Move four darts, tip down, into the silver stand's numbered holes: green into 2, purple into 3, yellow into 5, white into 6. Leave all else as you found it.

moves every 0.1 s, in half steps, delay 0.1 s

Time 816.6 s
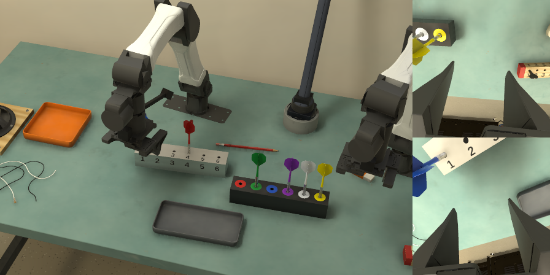C541 R461792570502600500591499459075 L593781536499600501591501460075

hold
R508478500488500505500
R521442497468502513500
R540400499448498520500
R559358500429490526460
R585352493424466523460
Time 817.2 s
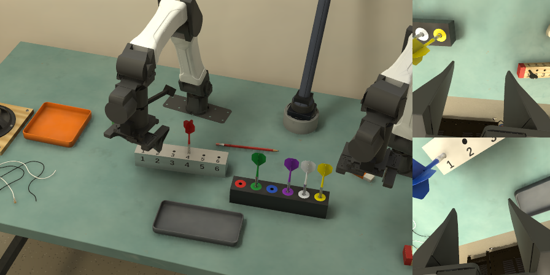C541 R463789571498600493592499460064 L593781536499600501591501460075

R610382481431436511468
R622434474453412502500
R624486464473396497500
R623522457485390495500
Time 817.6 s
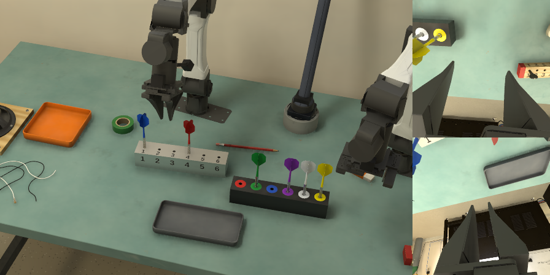C541 R477770570496592461598497482020 L593781536499600501591501459075

R620536454490390495500
R619530452488390495500
R619520449485392495500
R620512451483392496500
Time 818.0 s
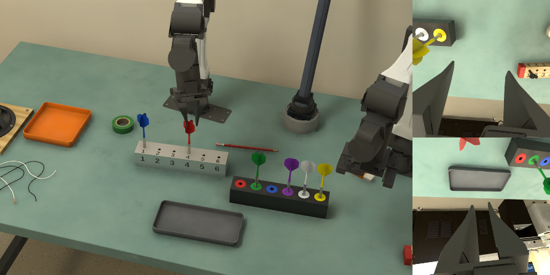C541 R492772566515590460596496527020 L593781536499600501591501460075

R621504452480394496500
R621498458479394495500
R619494462479394495500
R614498468483400493500
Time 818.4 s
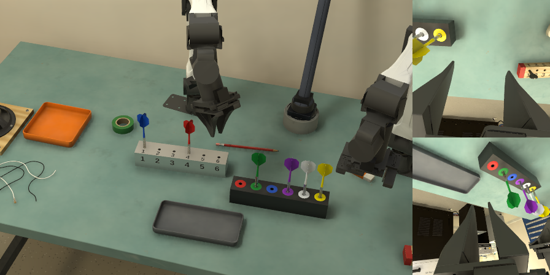C541 R507774561533588467576497565020 L593781536499600501591501460075

R608502473486406494500
R592508479490422495500
R574508487494438497500
R553508493
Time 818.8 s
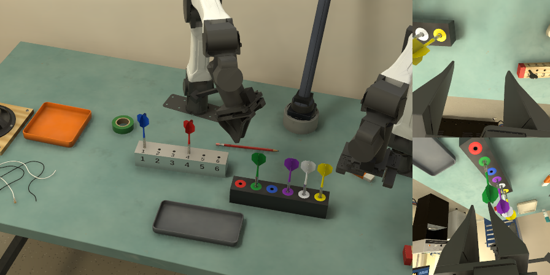C541 R520774557545586476546501589020 L593781536499600501591501460075

R534506496
R521504497501486499500
R513502499
hold
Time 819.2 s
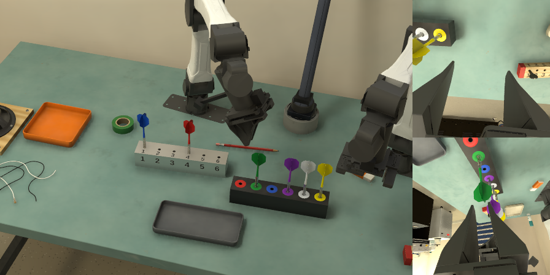C541 R524775556548586480535502594020 L593781536499600501591501460075

hold
R511506501
R517536495506490500500
R525568489508486500500
R526586484510488502500
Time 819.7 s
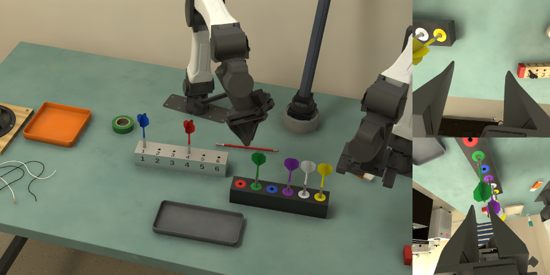C541 R525776556548586481535502594020 L593781536499600501591501460075

R526592482510492505500
R522576488508496503500
R517548492504498502500
hold
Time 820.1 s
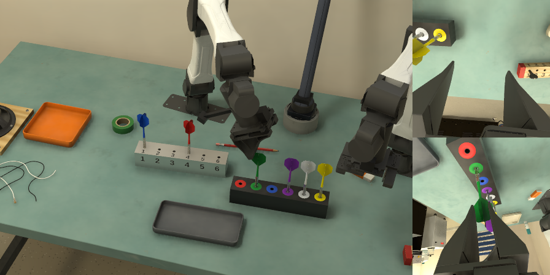C541 R527786555547588488531497595020 L593781536499600501591501460075

hold
hold
R504512499501500501480
R503512500
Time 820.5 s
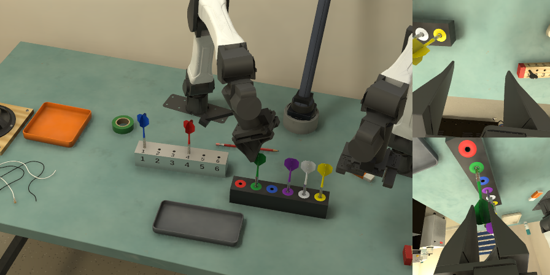C541 R528786555547587487531498595020 L593781536499600501591501460075

hold
hold
hold
hold
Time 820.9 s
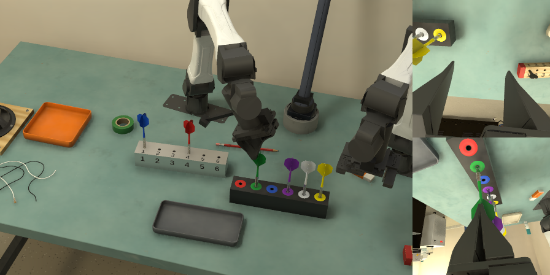C541 R528786554547587486531499595000 L593781536499600501591501460075

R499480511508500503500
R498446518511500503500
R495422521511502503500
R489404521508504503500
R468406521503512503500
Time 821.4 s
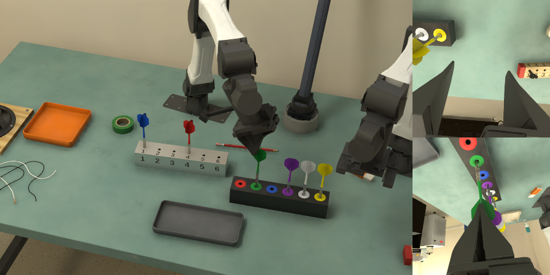C541 R528780554547587486531499595000 L593781536499600501591501460075

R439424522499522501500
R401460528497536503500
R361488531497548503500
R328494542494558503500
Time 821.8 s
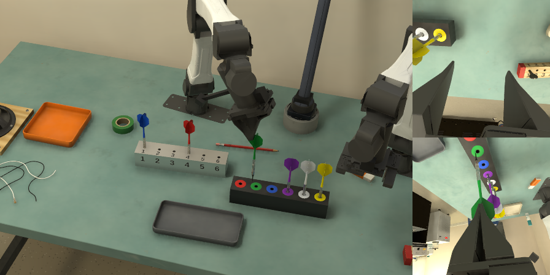C541 R523772555546587482537499593000 L593781536499600501591501460075

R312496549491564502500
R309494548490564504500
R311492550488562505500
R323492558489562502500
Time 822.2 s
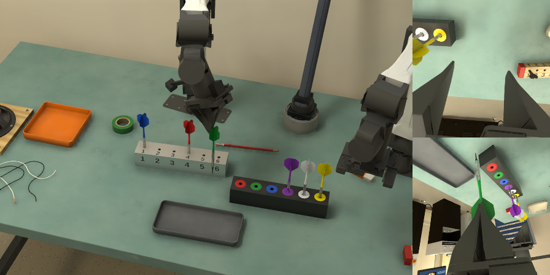C541 R498772562539587470562500578000 L593781536499600501591501460075

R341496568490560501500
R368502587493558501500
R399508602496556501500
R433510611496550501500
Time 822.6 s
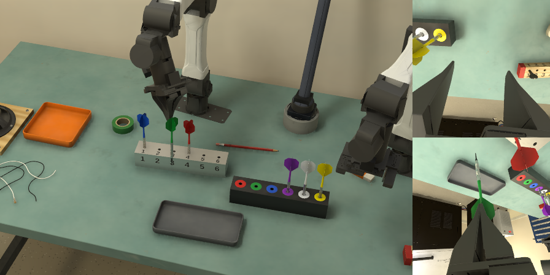C541 R475772572527587458583502556000 L593781536499600501591501459075

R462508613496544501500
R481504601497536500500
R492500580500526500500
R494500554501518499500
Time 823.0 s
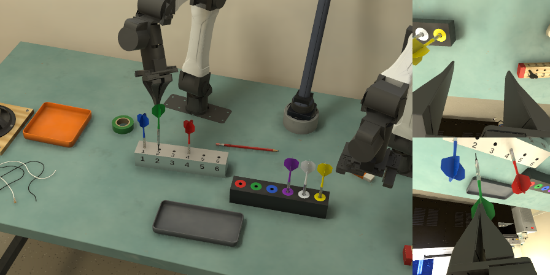C541 R469773587517586452592503539000 L593781536499600501591501460075

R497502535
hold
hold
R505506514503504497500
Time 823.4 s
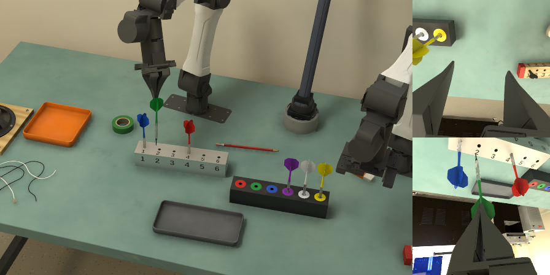C541 R468772591514586451594504534000 L593781536499600501591501459075

hold
R505504512
R505504509503502497500
R508512500507502493500
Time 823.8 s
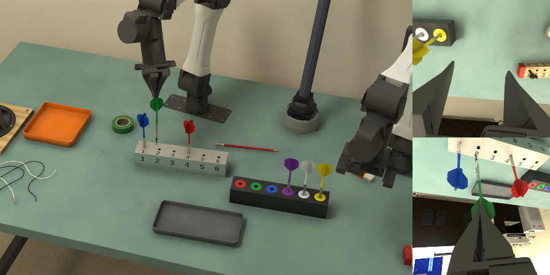C541 R468773591515586451594503534000 L593781536499600501591501460075

R513518491510502491500
R513520491
hold
R506512495506500495500
hold
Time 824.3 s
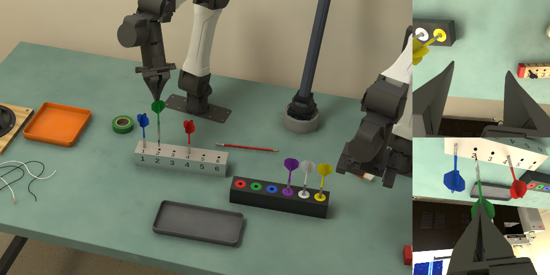C541 R469774590517587454594500534000 L593781536499600501591501459075

hold
R499508499503496500500
R496514498506492500500
R496522496507492499500
R495530494510494496500
R493538493504498502500
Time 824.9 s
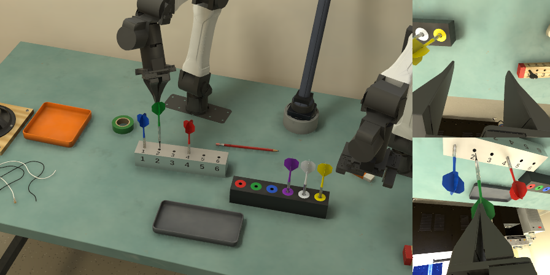C541 R469775590518587455594499535000 L593781536499600501591501460075

R493544493497502506500
R496550496494504508500
R496548496
R496536496
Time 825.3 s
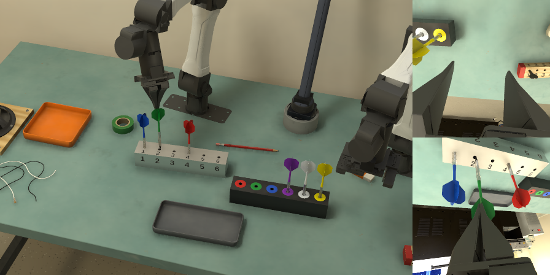C541 R469780590520588458593496536000 L593781536499600501591501460075

R497530497494502505500
R499522499
R500516500499502501500
hold
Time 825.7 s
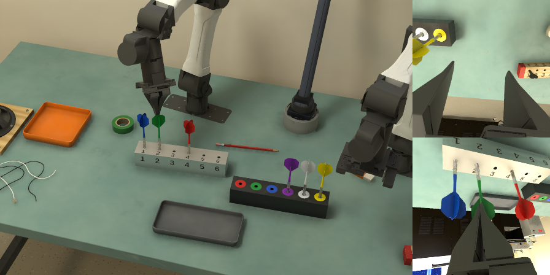C541 R469785590518588456594499535000 L593781536499600501591501459075

hold
hold
R500500500499502501514
R501494501499500501500
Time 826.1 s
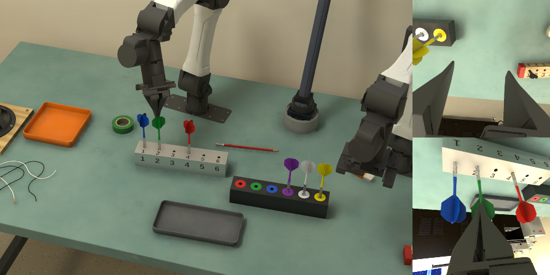C541 R469786590518588456594499535000 L593781536499600501591501460075

R506462519499498499500
R517428531502494496506
R535404514500488494500
R559390482499478493500
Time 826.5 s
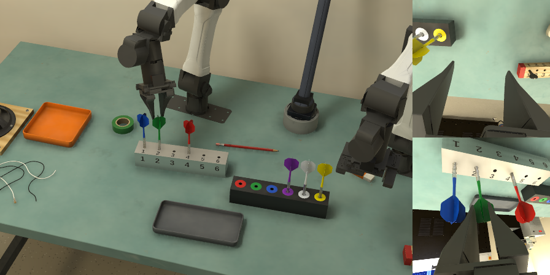C541 R469785591518588457594498535020 L593781536499600501591501460075

R591402439497466494500
R622428406497456494500
R645458383497452494500
R656480375493452495500
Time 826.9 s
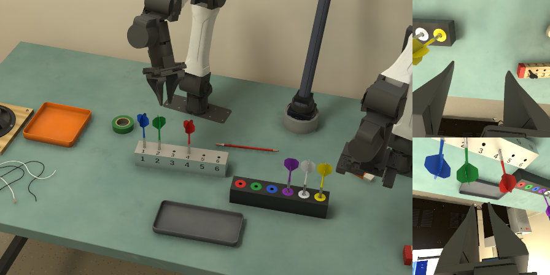C541 R476770585523586455588501547020 L593781536499600501591501459075

R665498381490452498500
R670512387485452498500
R677522394486450496500
R682528400486448494500
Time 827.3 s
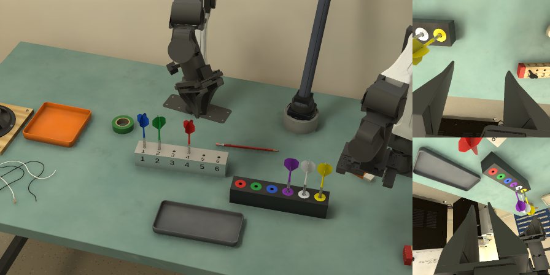C541 R499769571537585463572499569020 L593781536499600501591501460075

R683530402486446494500
R683530404486444494500
R670530414489448494500
R652530427492452494500
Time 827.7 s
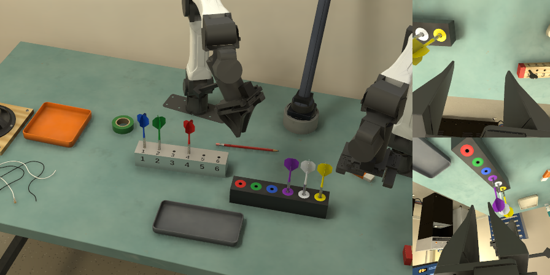C541 R523774560546584472553499585020 L593781536499600501591501459075

R619526449496460496500
R584524470500470497500
R552518486503480497500
R529512493
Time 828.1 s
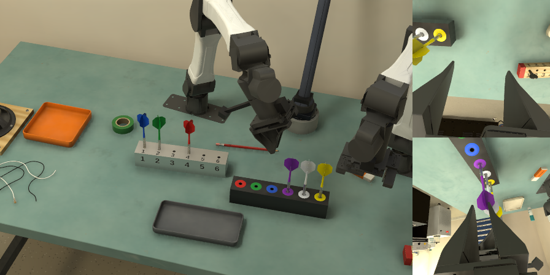C541 R541779552552583480536500593020 L593781536499600501591501460075

hold
hold
hold
R523524495503498497500
R533544492503498494500
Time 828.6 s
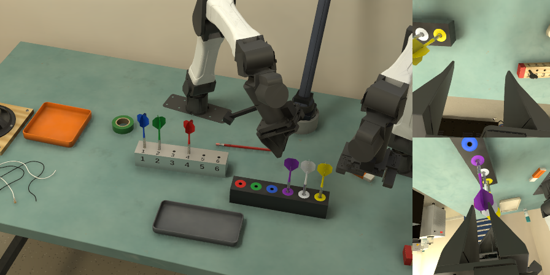C541 R543780551553583482532500595020 L593781536499600501591501460075

R535554488503500497500
R532560485
R523556490506502500500
R516542494504502502500
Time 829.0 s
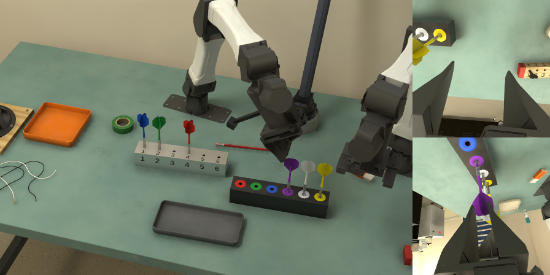C541 R546784551553583483532499595020 L593781536499600501591501459075

R510528496
hold
hold
R504518499504500502480
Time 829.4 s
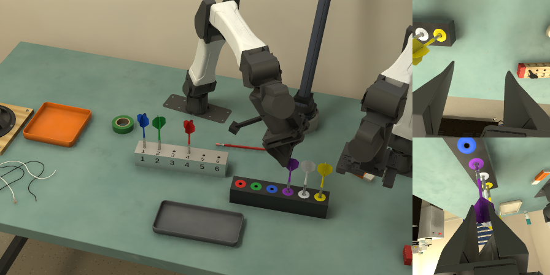C541 R547786550553583483532499595020 L593781536499600501591501460075

hold
hold
hold
hold
hold
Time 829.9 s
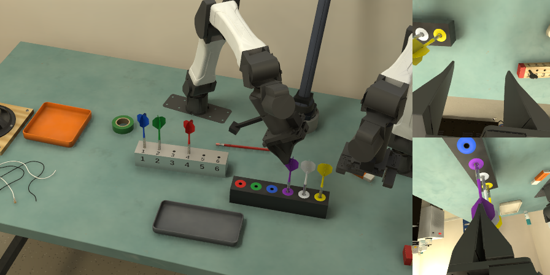C541 R547786550553583483532499595000 L593781536499600501591501459075

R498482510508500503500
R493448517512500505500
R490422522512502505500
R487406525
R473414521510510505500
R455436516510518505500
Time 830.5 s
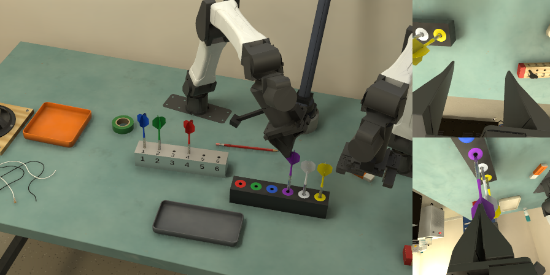C541 R547778549553583483532499595000 L593781536499600501591501460075

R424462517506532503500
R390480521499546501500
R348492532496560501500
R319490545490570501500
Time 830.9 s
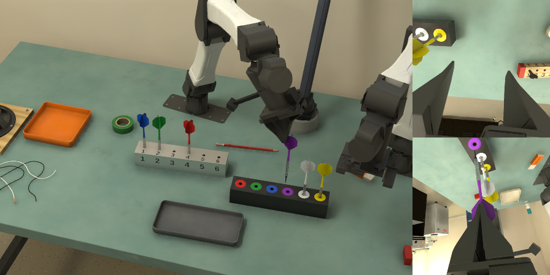C541 R542770551552583480539498592000 L593781536499600501591501460075

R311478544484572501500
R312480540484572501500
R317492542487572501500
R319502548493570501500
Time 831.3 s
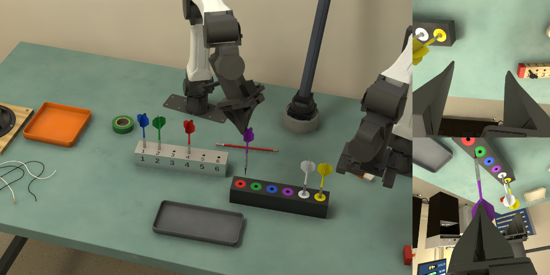C541 R517770559543583465564499576000 L593781536499600501591501460075

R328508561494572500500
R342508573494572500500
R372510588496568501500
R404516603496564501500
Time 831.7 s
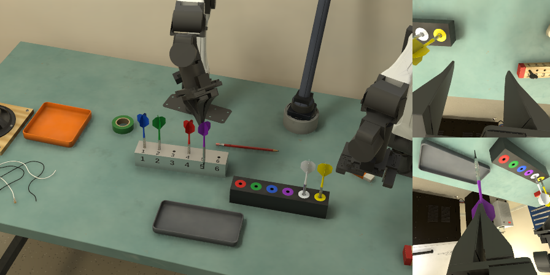C541 R493771566529583452585500552000 L593781536499600501591501460075

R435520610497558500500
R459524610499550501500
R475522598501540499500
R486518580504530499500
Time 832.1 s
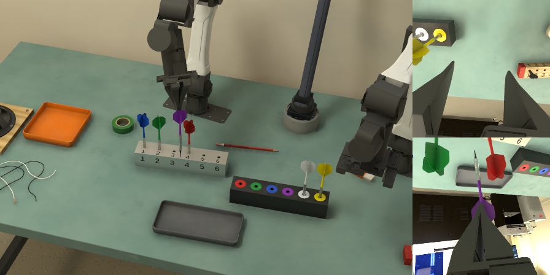C541 R482773581515582445596501528000 L593781536499600501591501460075

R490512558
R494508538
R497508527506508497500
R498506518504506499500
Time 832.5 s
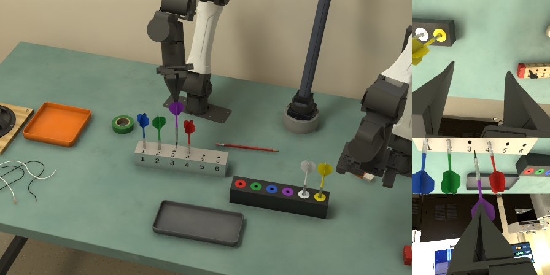C541 R480774589509582443598501517000 L593781536499600501591501459075

hold
hold
R494514505507492505500
R489524497510484508500
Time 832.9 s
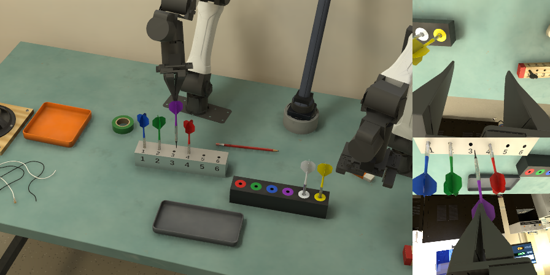C541 R480774590509582443599501516000 L593781536499600501591501459075

R489534494512484505500
R488542492517488501500
R486546491508502500500
R486548491500514500500
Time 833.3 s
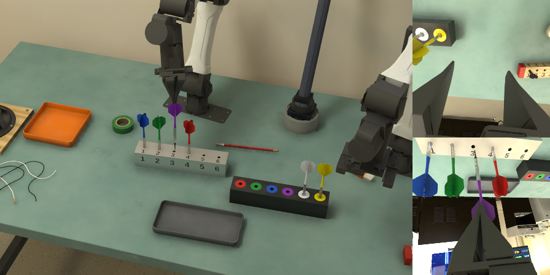C541 R479776589510584446598501521000 L593781536499600501591501459075

R486548494493518501500
R486544494491518502500
R490536495
R493532495494508503500
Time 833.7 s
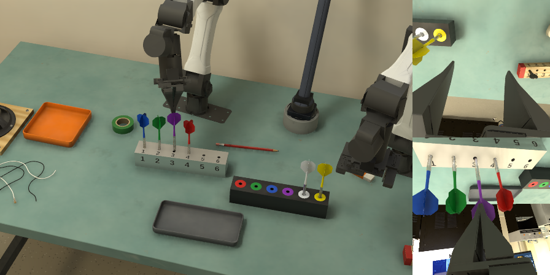C541 R478783589510585448598500518000 L593781536499600501591501460075

R494524497
R496518498499504501500
R497510500
hold
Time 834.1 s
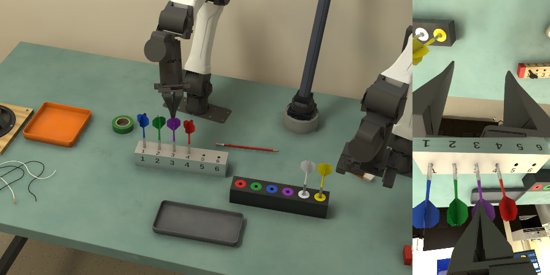C541 R478787589509584447599500516000 L593781536499600501591501459075

hold
R497502500499502501500 L515482502487504512500
R499502501 L531464502472506523500
L550442493452510530500
L563424481436510534500
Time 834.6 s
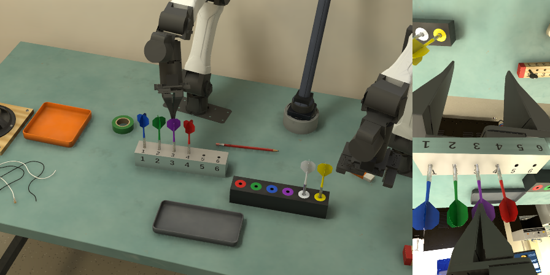C541 R478787589509584447599500516000 L594781536498600499591501459075

L563424459429508526500
L552440445434506514500
L538468444450504505500
L527488452466502498500
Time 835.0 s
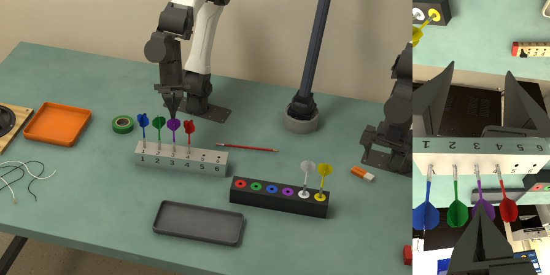C541 R478787589509584447599500516000 L603770535484595472591503458075

L519498467479500498500
L513500485489500499500
hold
R499502501499502501514
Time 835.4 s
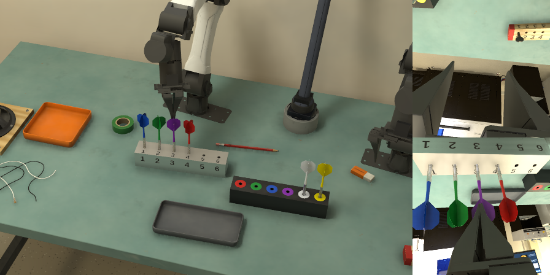C541 R478787589509584447599500516000 L605769530484591462591498458075

hold
hold
hold
R498496504
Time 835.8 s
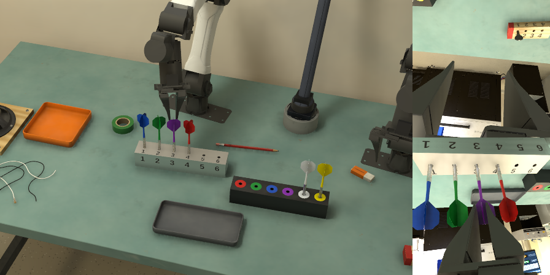C541 R478787589509584447599500516014 L606769530484591461591498458075

R502468523501502499500
R507436537503504497509
R519410524503512500500
R533388489500520503500
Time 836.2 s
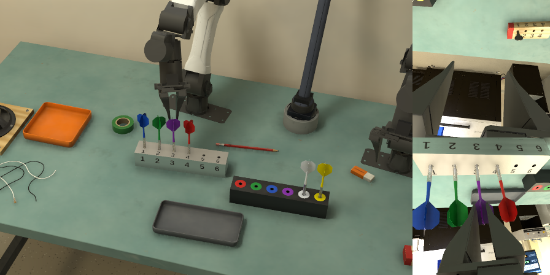C541 R479787590509585448599499515023 L606769530484591461591498458075

R563390438491524505500
R592410398487528504500
R618440383489530502500
R632462381489532502500
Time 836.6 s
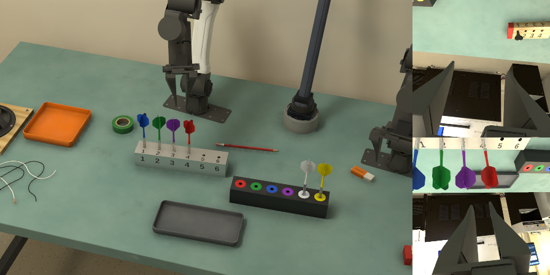C541 R485771585507582443599502515023 L606769530484591461591498458075

R647474388486530502500
R658480398483528502500
R663486406482524500500
R664492413
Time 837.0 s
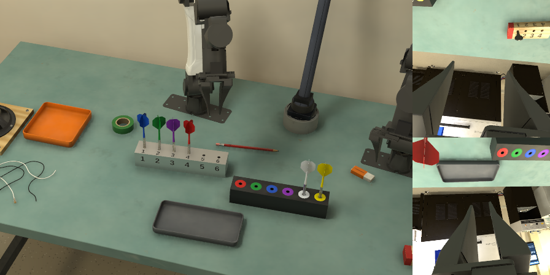C541 R506768572504582443599503511023 L606769530484591461591498458075

R664498422487518501500
R664504428491516502500
R664510430
R662518435493512501500
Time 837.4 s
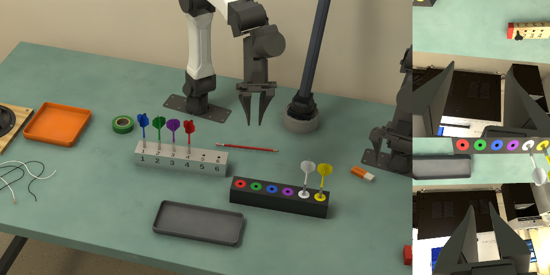C541 R529769563502580440599505509023 L606769530484591461591498458075

R652528441492512500500
R639540448492510500500
R621550458492508500500
R605554464
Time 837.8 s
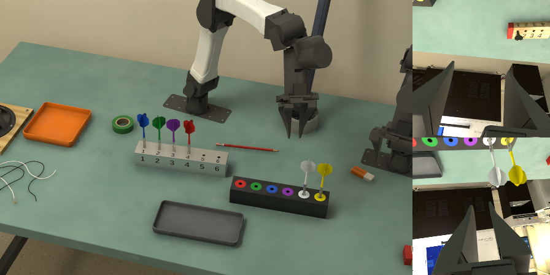C541 R552771554502578437600504508023 L606769530484591461591498458075

R586546470494506500500
R568536474494504500500
R549520480
R531510483494502500500
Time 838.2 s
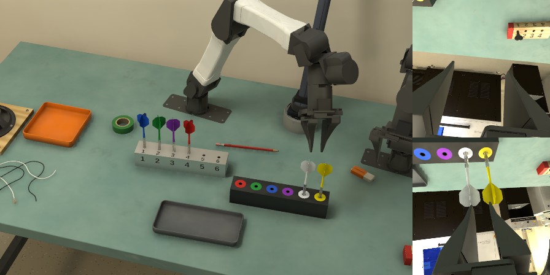C541 R564779552500578438600506508023 L606769530484591461591498458075

hold
R513500488
hold
hold
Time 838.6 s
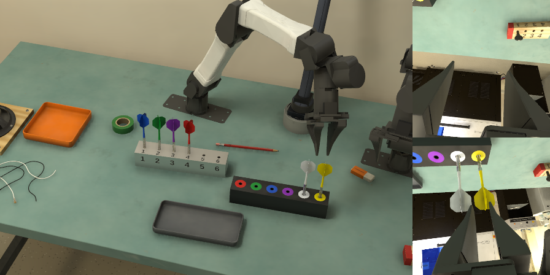C541 R567780551500578438600506508023 L606769530484591461591498458075

R509526481499494499500
R510546472501488499500
R507556466
R503564470506490500500
R497556476507494502500
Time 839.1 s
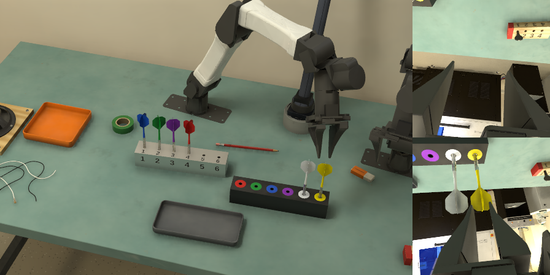C541 R567782549502577437599505510023 L606769530484591461591498458075

R500544482507496502500
hold
hold
hold
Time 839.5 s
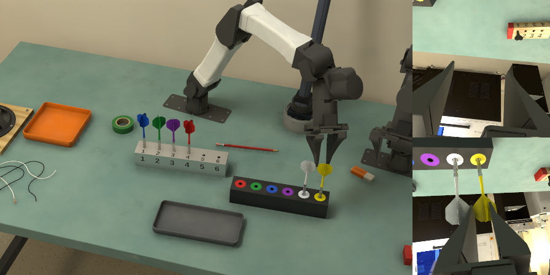C541 R566786547502579438599505511023 L606769530484591461591498458075

R504520496504498502477
hold
hold
R502520496
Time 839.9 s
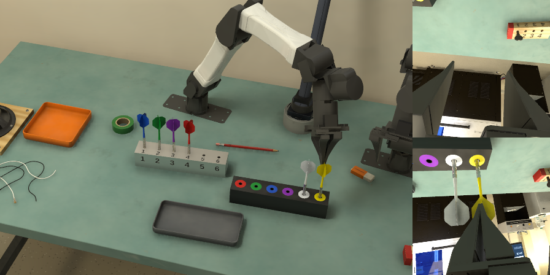C541 R567786547503579438599505511000 L606769530484591461591498458075

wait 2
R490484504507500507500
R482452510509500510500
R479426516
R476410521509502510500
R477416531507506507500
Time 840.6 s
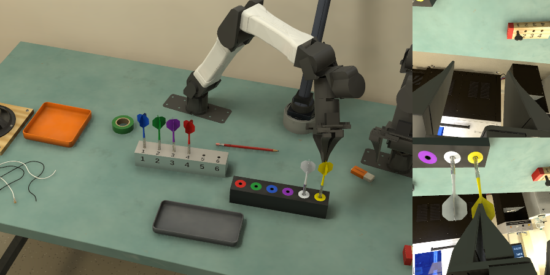C541 R567782546503579439599505512000 L606769530484591461591498458075

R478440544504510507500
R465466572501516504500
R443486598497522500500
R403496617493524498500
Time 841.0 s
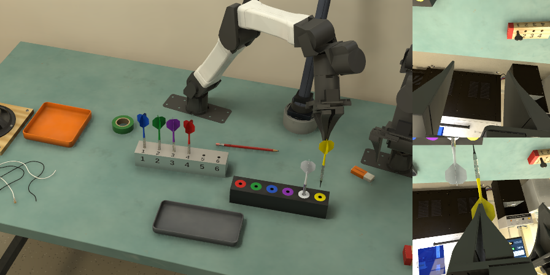C541 R566769549503578438599504510000 L606769530484591461591498458075

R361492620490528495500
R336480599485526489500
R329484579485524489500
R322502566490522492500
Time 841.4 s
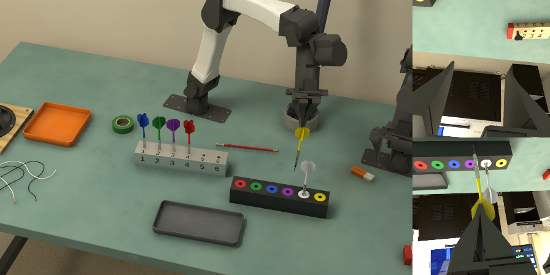C541 R551773567496581441600507503000 L606769530484591461591498458075

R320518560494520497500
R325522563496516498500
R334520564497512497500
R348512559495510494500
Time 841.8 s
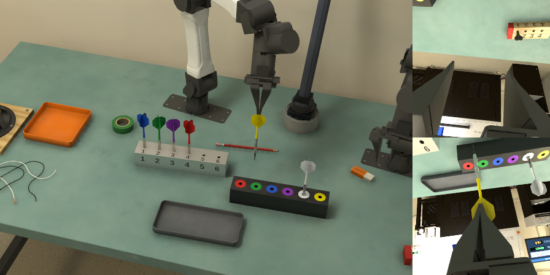C541 R526774577489579440599505490000 L606769530484591461591498458075

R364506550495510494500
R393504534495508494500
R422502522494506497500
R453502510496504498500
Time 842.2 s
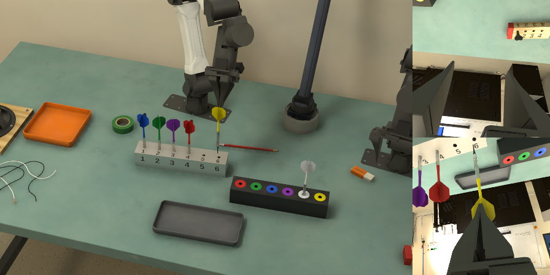C541 R504775585484578439598503479000 L606769530484591461591498458075

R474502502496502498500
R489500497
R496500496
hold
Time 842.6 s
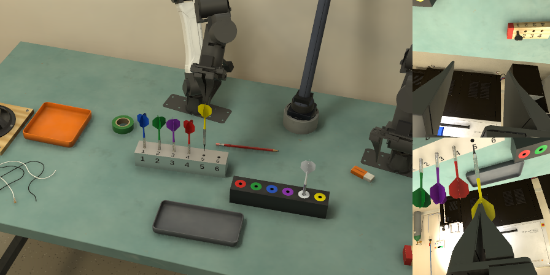C541 R498775586482577439597503476000 L606769530484591461591498458075

hold
R503508489500498500500
R504514483503500500500
hold
hold
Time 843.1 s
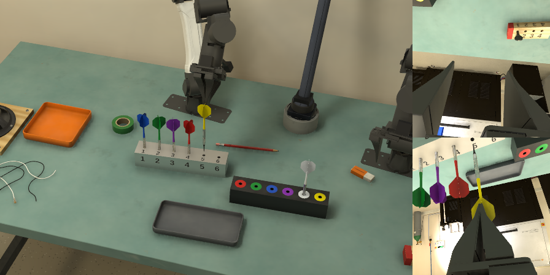C541 R497775586482577439597503476000 L606769530484591461591498458075

hold
hold
R502502493
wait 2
R502506496501500499500
R502510496503500500500
R500516494508500500500
R502526493510500502500
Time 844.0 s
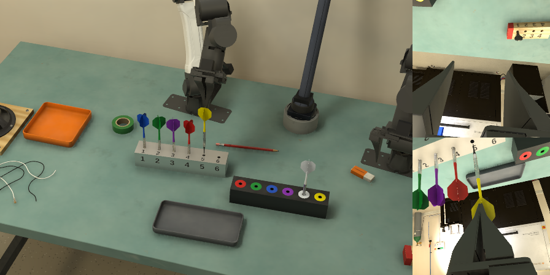C541 R498776585482578441597504476000 L606769530484591461591498458075

R502536490504498499500
R503542489494498497500
R502548490
R502548493490498495500
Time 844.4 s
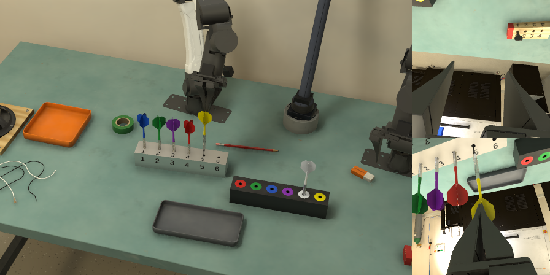C541 R498779585481580443597505476000 L606769530484591461591498458075

R502538493
R502530493492498497500
R502524496494498497500
R500516497496498498500
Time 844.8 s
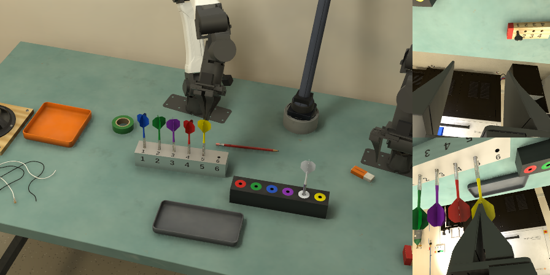C541 R498786585482580442597504476000 L606769530484591461591498458075

R500508497499498499500
R500504497
hold
hold
L499506499499500499500
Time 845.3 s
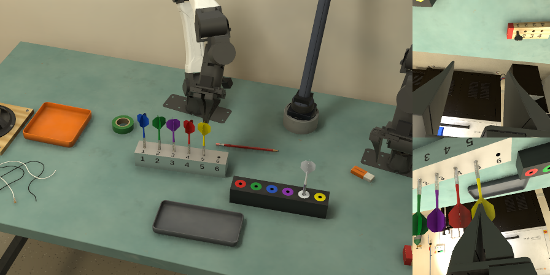C541 R498787585482579442597504476000 L606769530484591461590498458075

L496510498501500499500
L493512498
R501502499499498499514
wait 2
L497510497501498499500
R503498503499500499500
R506470522499504501500
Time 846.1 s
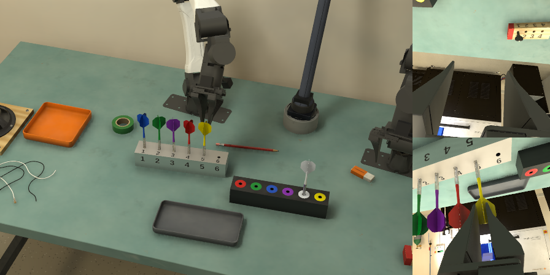C541 R497787585482579442597504476014 L605769530484591461590498457075

R518440538500508503506
R550426520497510503500
R592420482490508501500
R634440433486504499500
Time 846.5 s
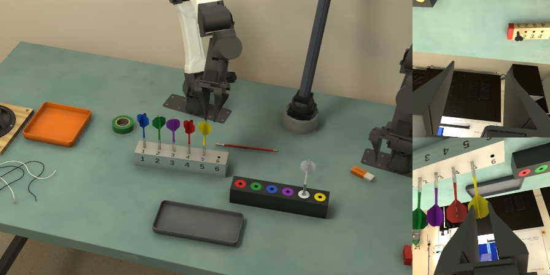C541 R502782587483579441597504478020 L605769530484591461590498457075

R667474395487500498500
R680496383492494500500
R685498376492492500500
R683494380492490500500
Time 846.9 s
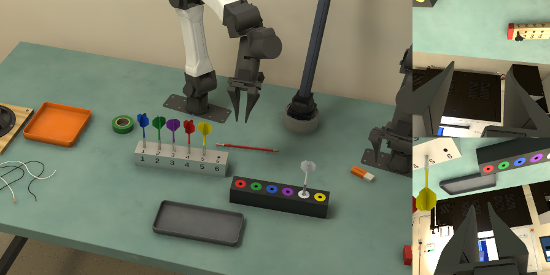C541 R522778577485578440598505482020 L605769530484591461590498457075

R674494391496488501500
R658500403497488503500
R639510418501488504500
R605516437504492507500
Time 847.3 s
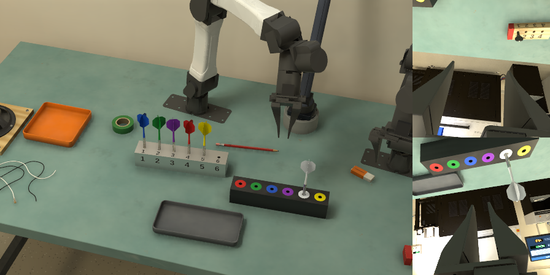C541 R547777562491577437599504489020 L605769530484591461590498457075

R573520456505494509500
R545518473
R522514486
R509510495
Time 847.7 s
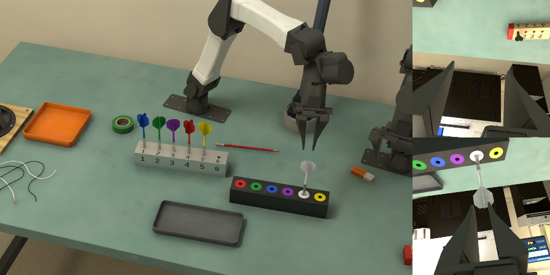C541 R559780554492578437600505493020 L605769530484591461590498457075

hold
R501504499501500504500
hold
R502508496
R500526479500498503500
R496546463500498500500
R494556454
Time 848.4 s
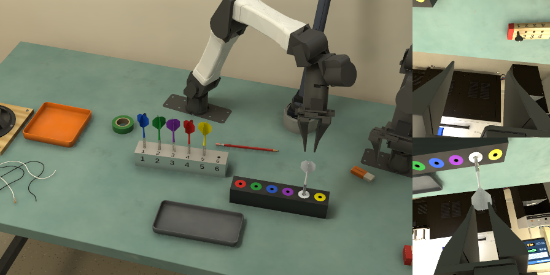C541 R559780554491578438600506493020 L605769530484591461590498457075

R494562457503498500500
R492558467
R498544480506498503500
hold
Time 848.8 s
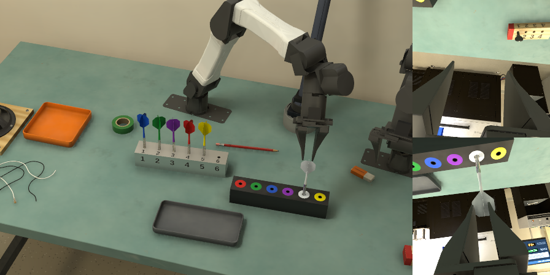C541 R557785550490578438600506492020 L605769530484591461590498457075

hold
R504520496
R504520496503498500480
hold
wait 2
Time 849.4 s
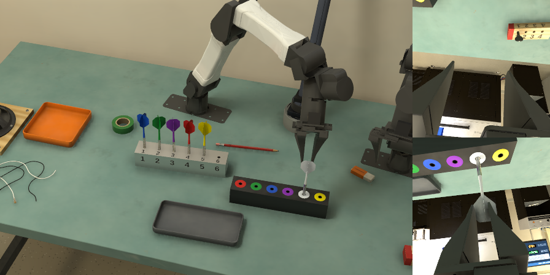C541 R557786549490578438600506492020 L605769530484591461590498457075

hold
hold
hold
hold
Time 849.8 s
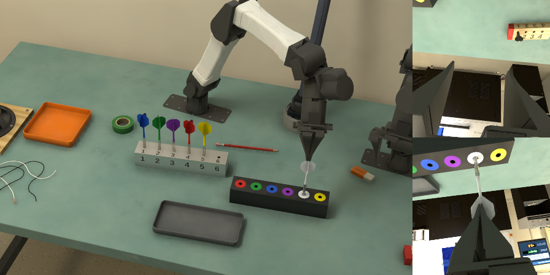C541 R558786548491578438600505493000 L605769530484591461590498457075

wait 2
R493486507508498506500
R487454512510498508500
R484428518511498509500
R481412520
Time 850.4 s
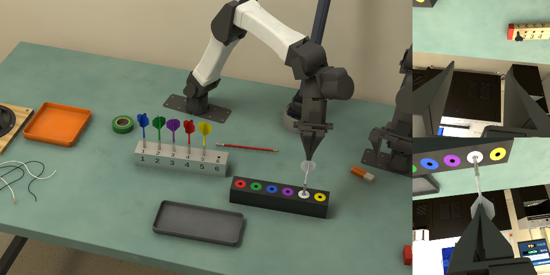C541 R558784548491578438600506493000 L605769530484591461590498457075

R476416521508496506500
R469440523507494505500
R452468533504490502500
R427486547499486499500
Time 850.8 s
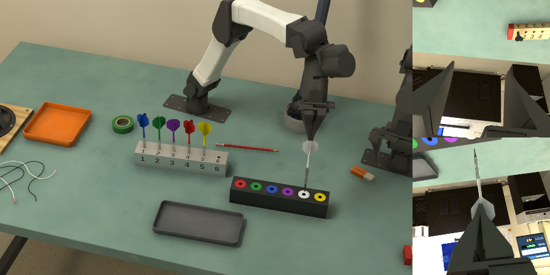C541 R557771549492577437600505493000 L605769530484591461590498457075

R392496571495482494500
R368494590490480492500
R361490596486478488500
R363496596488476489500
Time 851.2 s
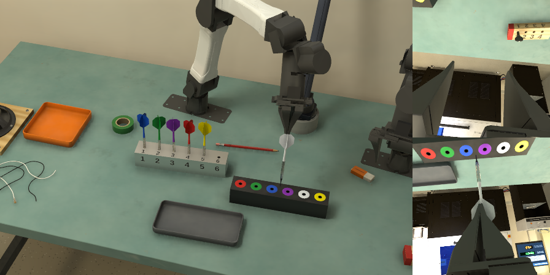C541 R542774560493580440600507498000 L605769530484591461590498457075

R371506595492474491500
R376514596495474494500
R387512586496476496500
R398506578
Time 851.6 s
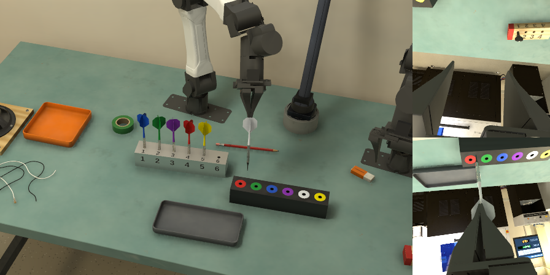C541 R521775574499578437600504503000 L605769530484591461590498457075

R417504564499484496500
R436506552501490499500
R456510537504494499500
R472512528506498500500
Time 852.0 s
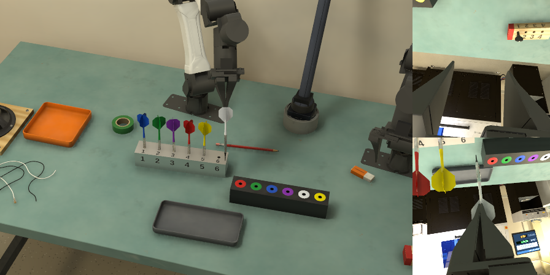C541 R509774581502576435600503506000 L605769530484591461590498457075

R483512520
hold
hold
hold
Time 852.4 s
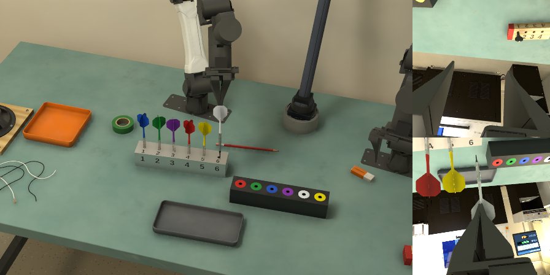C541 R506774583502576435600502506000 L605769530484591461590498457075

R499500517517496501500
R500492521527496500500
R502490520537496499500
R504488513540498499500
R504490507531498499500
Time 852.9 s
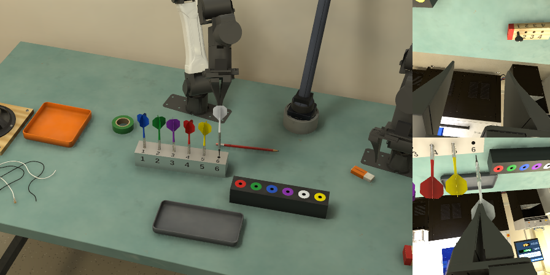C541 R506774584502582442600502506000 L605769530484591461590498457075

R501500507526498498500
R500504508
R498502504510498499500
R500496500
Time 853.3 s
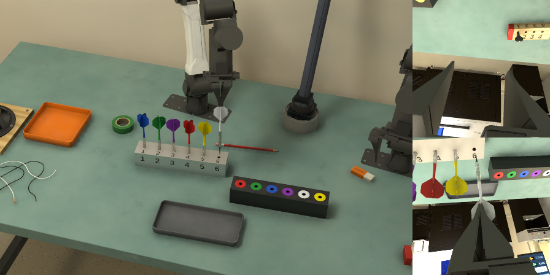C541 R506774584502587451600502506000 L605769530484591461590498457075

hold
hold
R502500487
R502508482501498501500
hold
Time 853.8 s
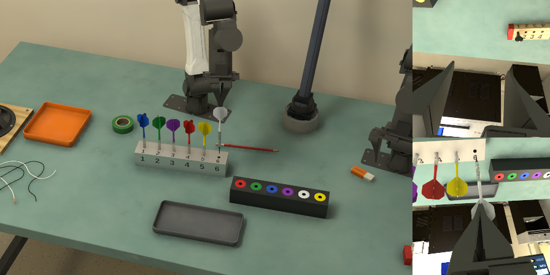C541 R506774584502588452600502506000 L605769530484591461590498457075

hold
R502500485497498500500
R501496486
hold
hold
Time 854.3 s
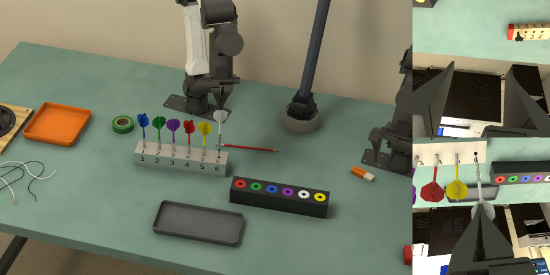C541 R506776583501589454600502507000 L605769530484591461590498457075

R501498489499500499500
R502502490500502497500
R503510489504502499500
R505520488507502499500
R505532485501500499500
R507542483496498496500
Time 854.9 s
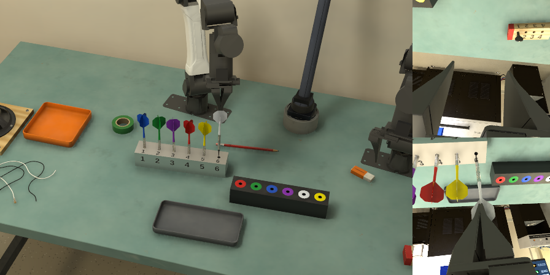C541 R506776583501589455600503507000 L605769530484591461590498457075

R505546488
R503550492493498495500
R503540494
R502528493
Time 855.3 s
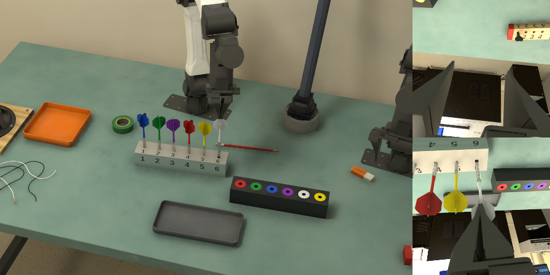C541 R507783583501591458600502507000 L605769530484591461590498457075

R502520496492498497500
R500512497496498498500
R500506497
hold
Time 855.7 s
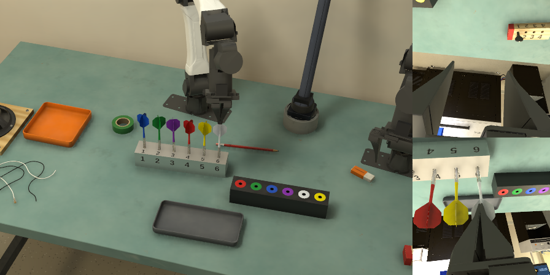C541 R507787583501590456600502507000 L605769530484591461590498457075

hold
R500502497497498497514
R498496504499498499500
R496470528501500501500
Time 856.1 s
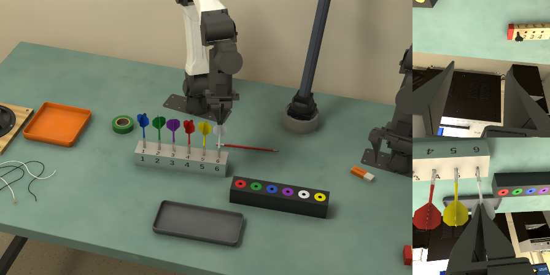C541 R507787583501590456600502507012 L605769531484591461590498457075

R493440555504502504500
R491408570
R489380572501502504540
R492376553498502504540
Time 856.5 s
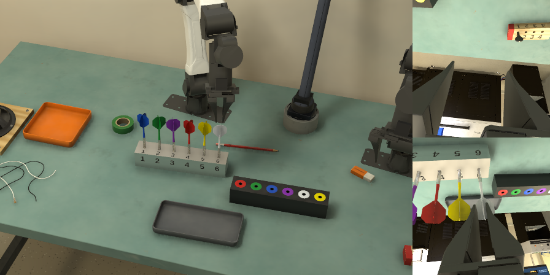C541 R506782587501590457600503508025 L605769530484591461590498457075

R491392535500502506538
R493422519503502506500
R498448507504502504500
R500472500504502504500
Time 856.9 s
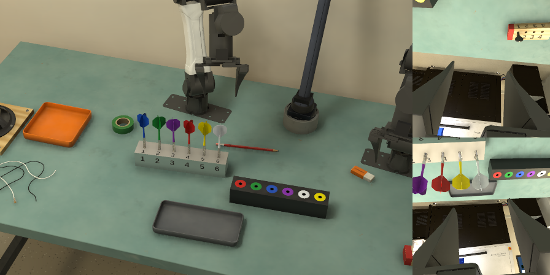C541 R506766590501588452600503508075 L605769531484591461590498457075

R501486499503502503500
R501492499
hold
hold
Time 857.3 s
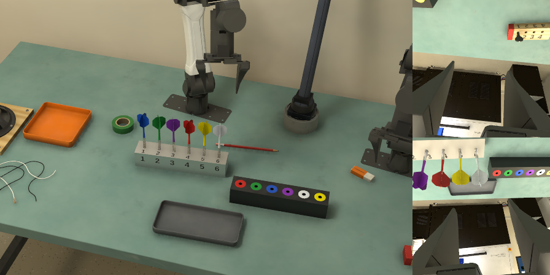C541 R507764589501588453600503508075 L605769531484591461590498457075

hold
hold
hold
hold
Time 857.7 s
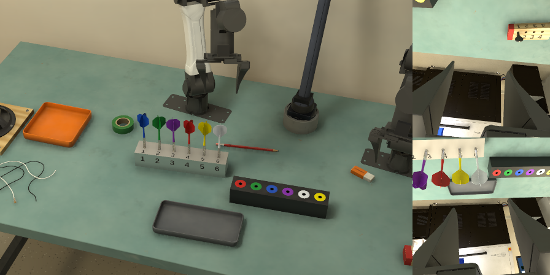C541 R507764589501588453600503508075 L605769531484591461590498457075

hold
hold
hold
hold
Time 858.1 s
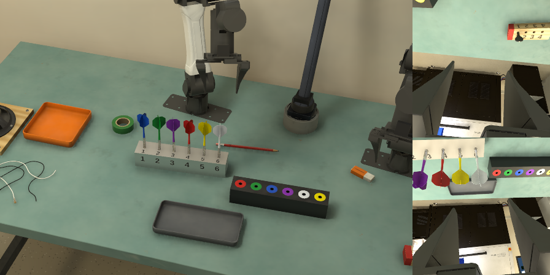C541 R507764589501588453600503508075 L605769531484591461590498457075

done
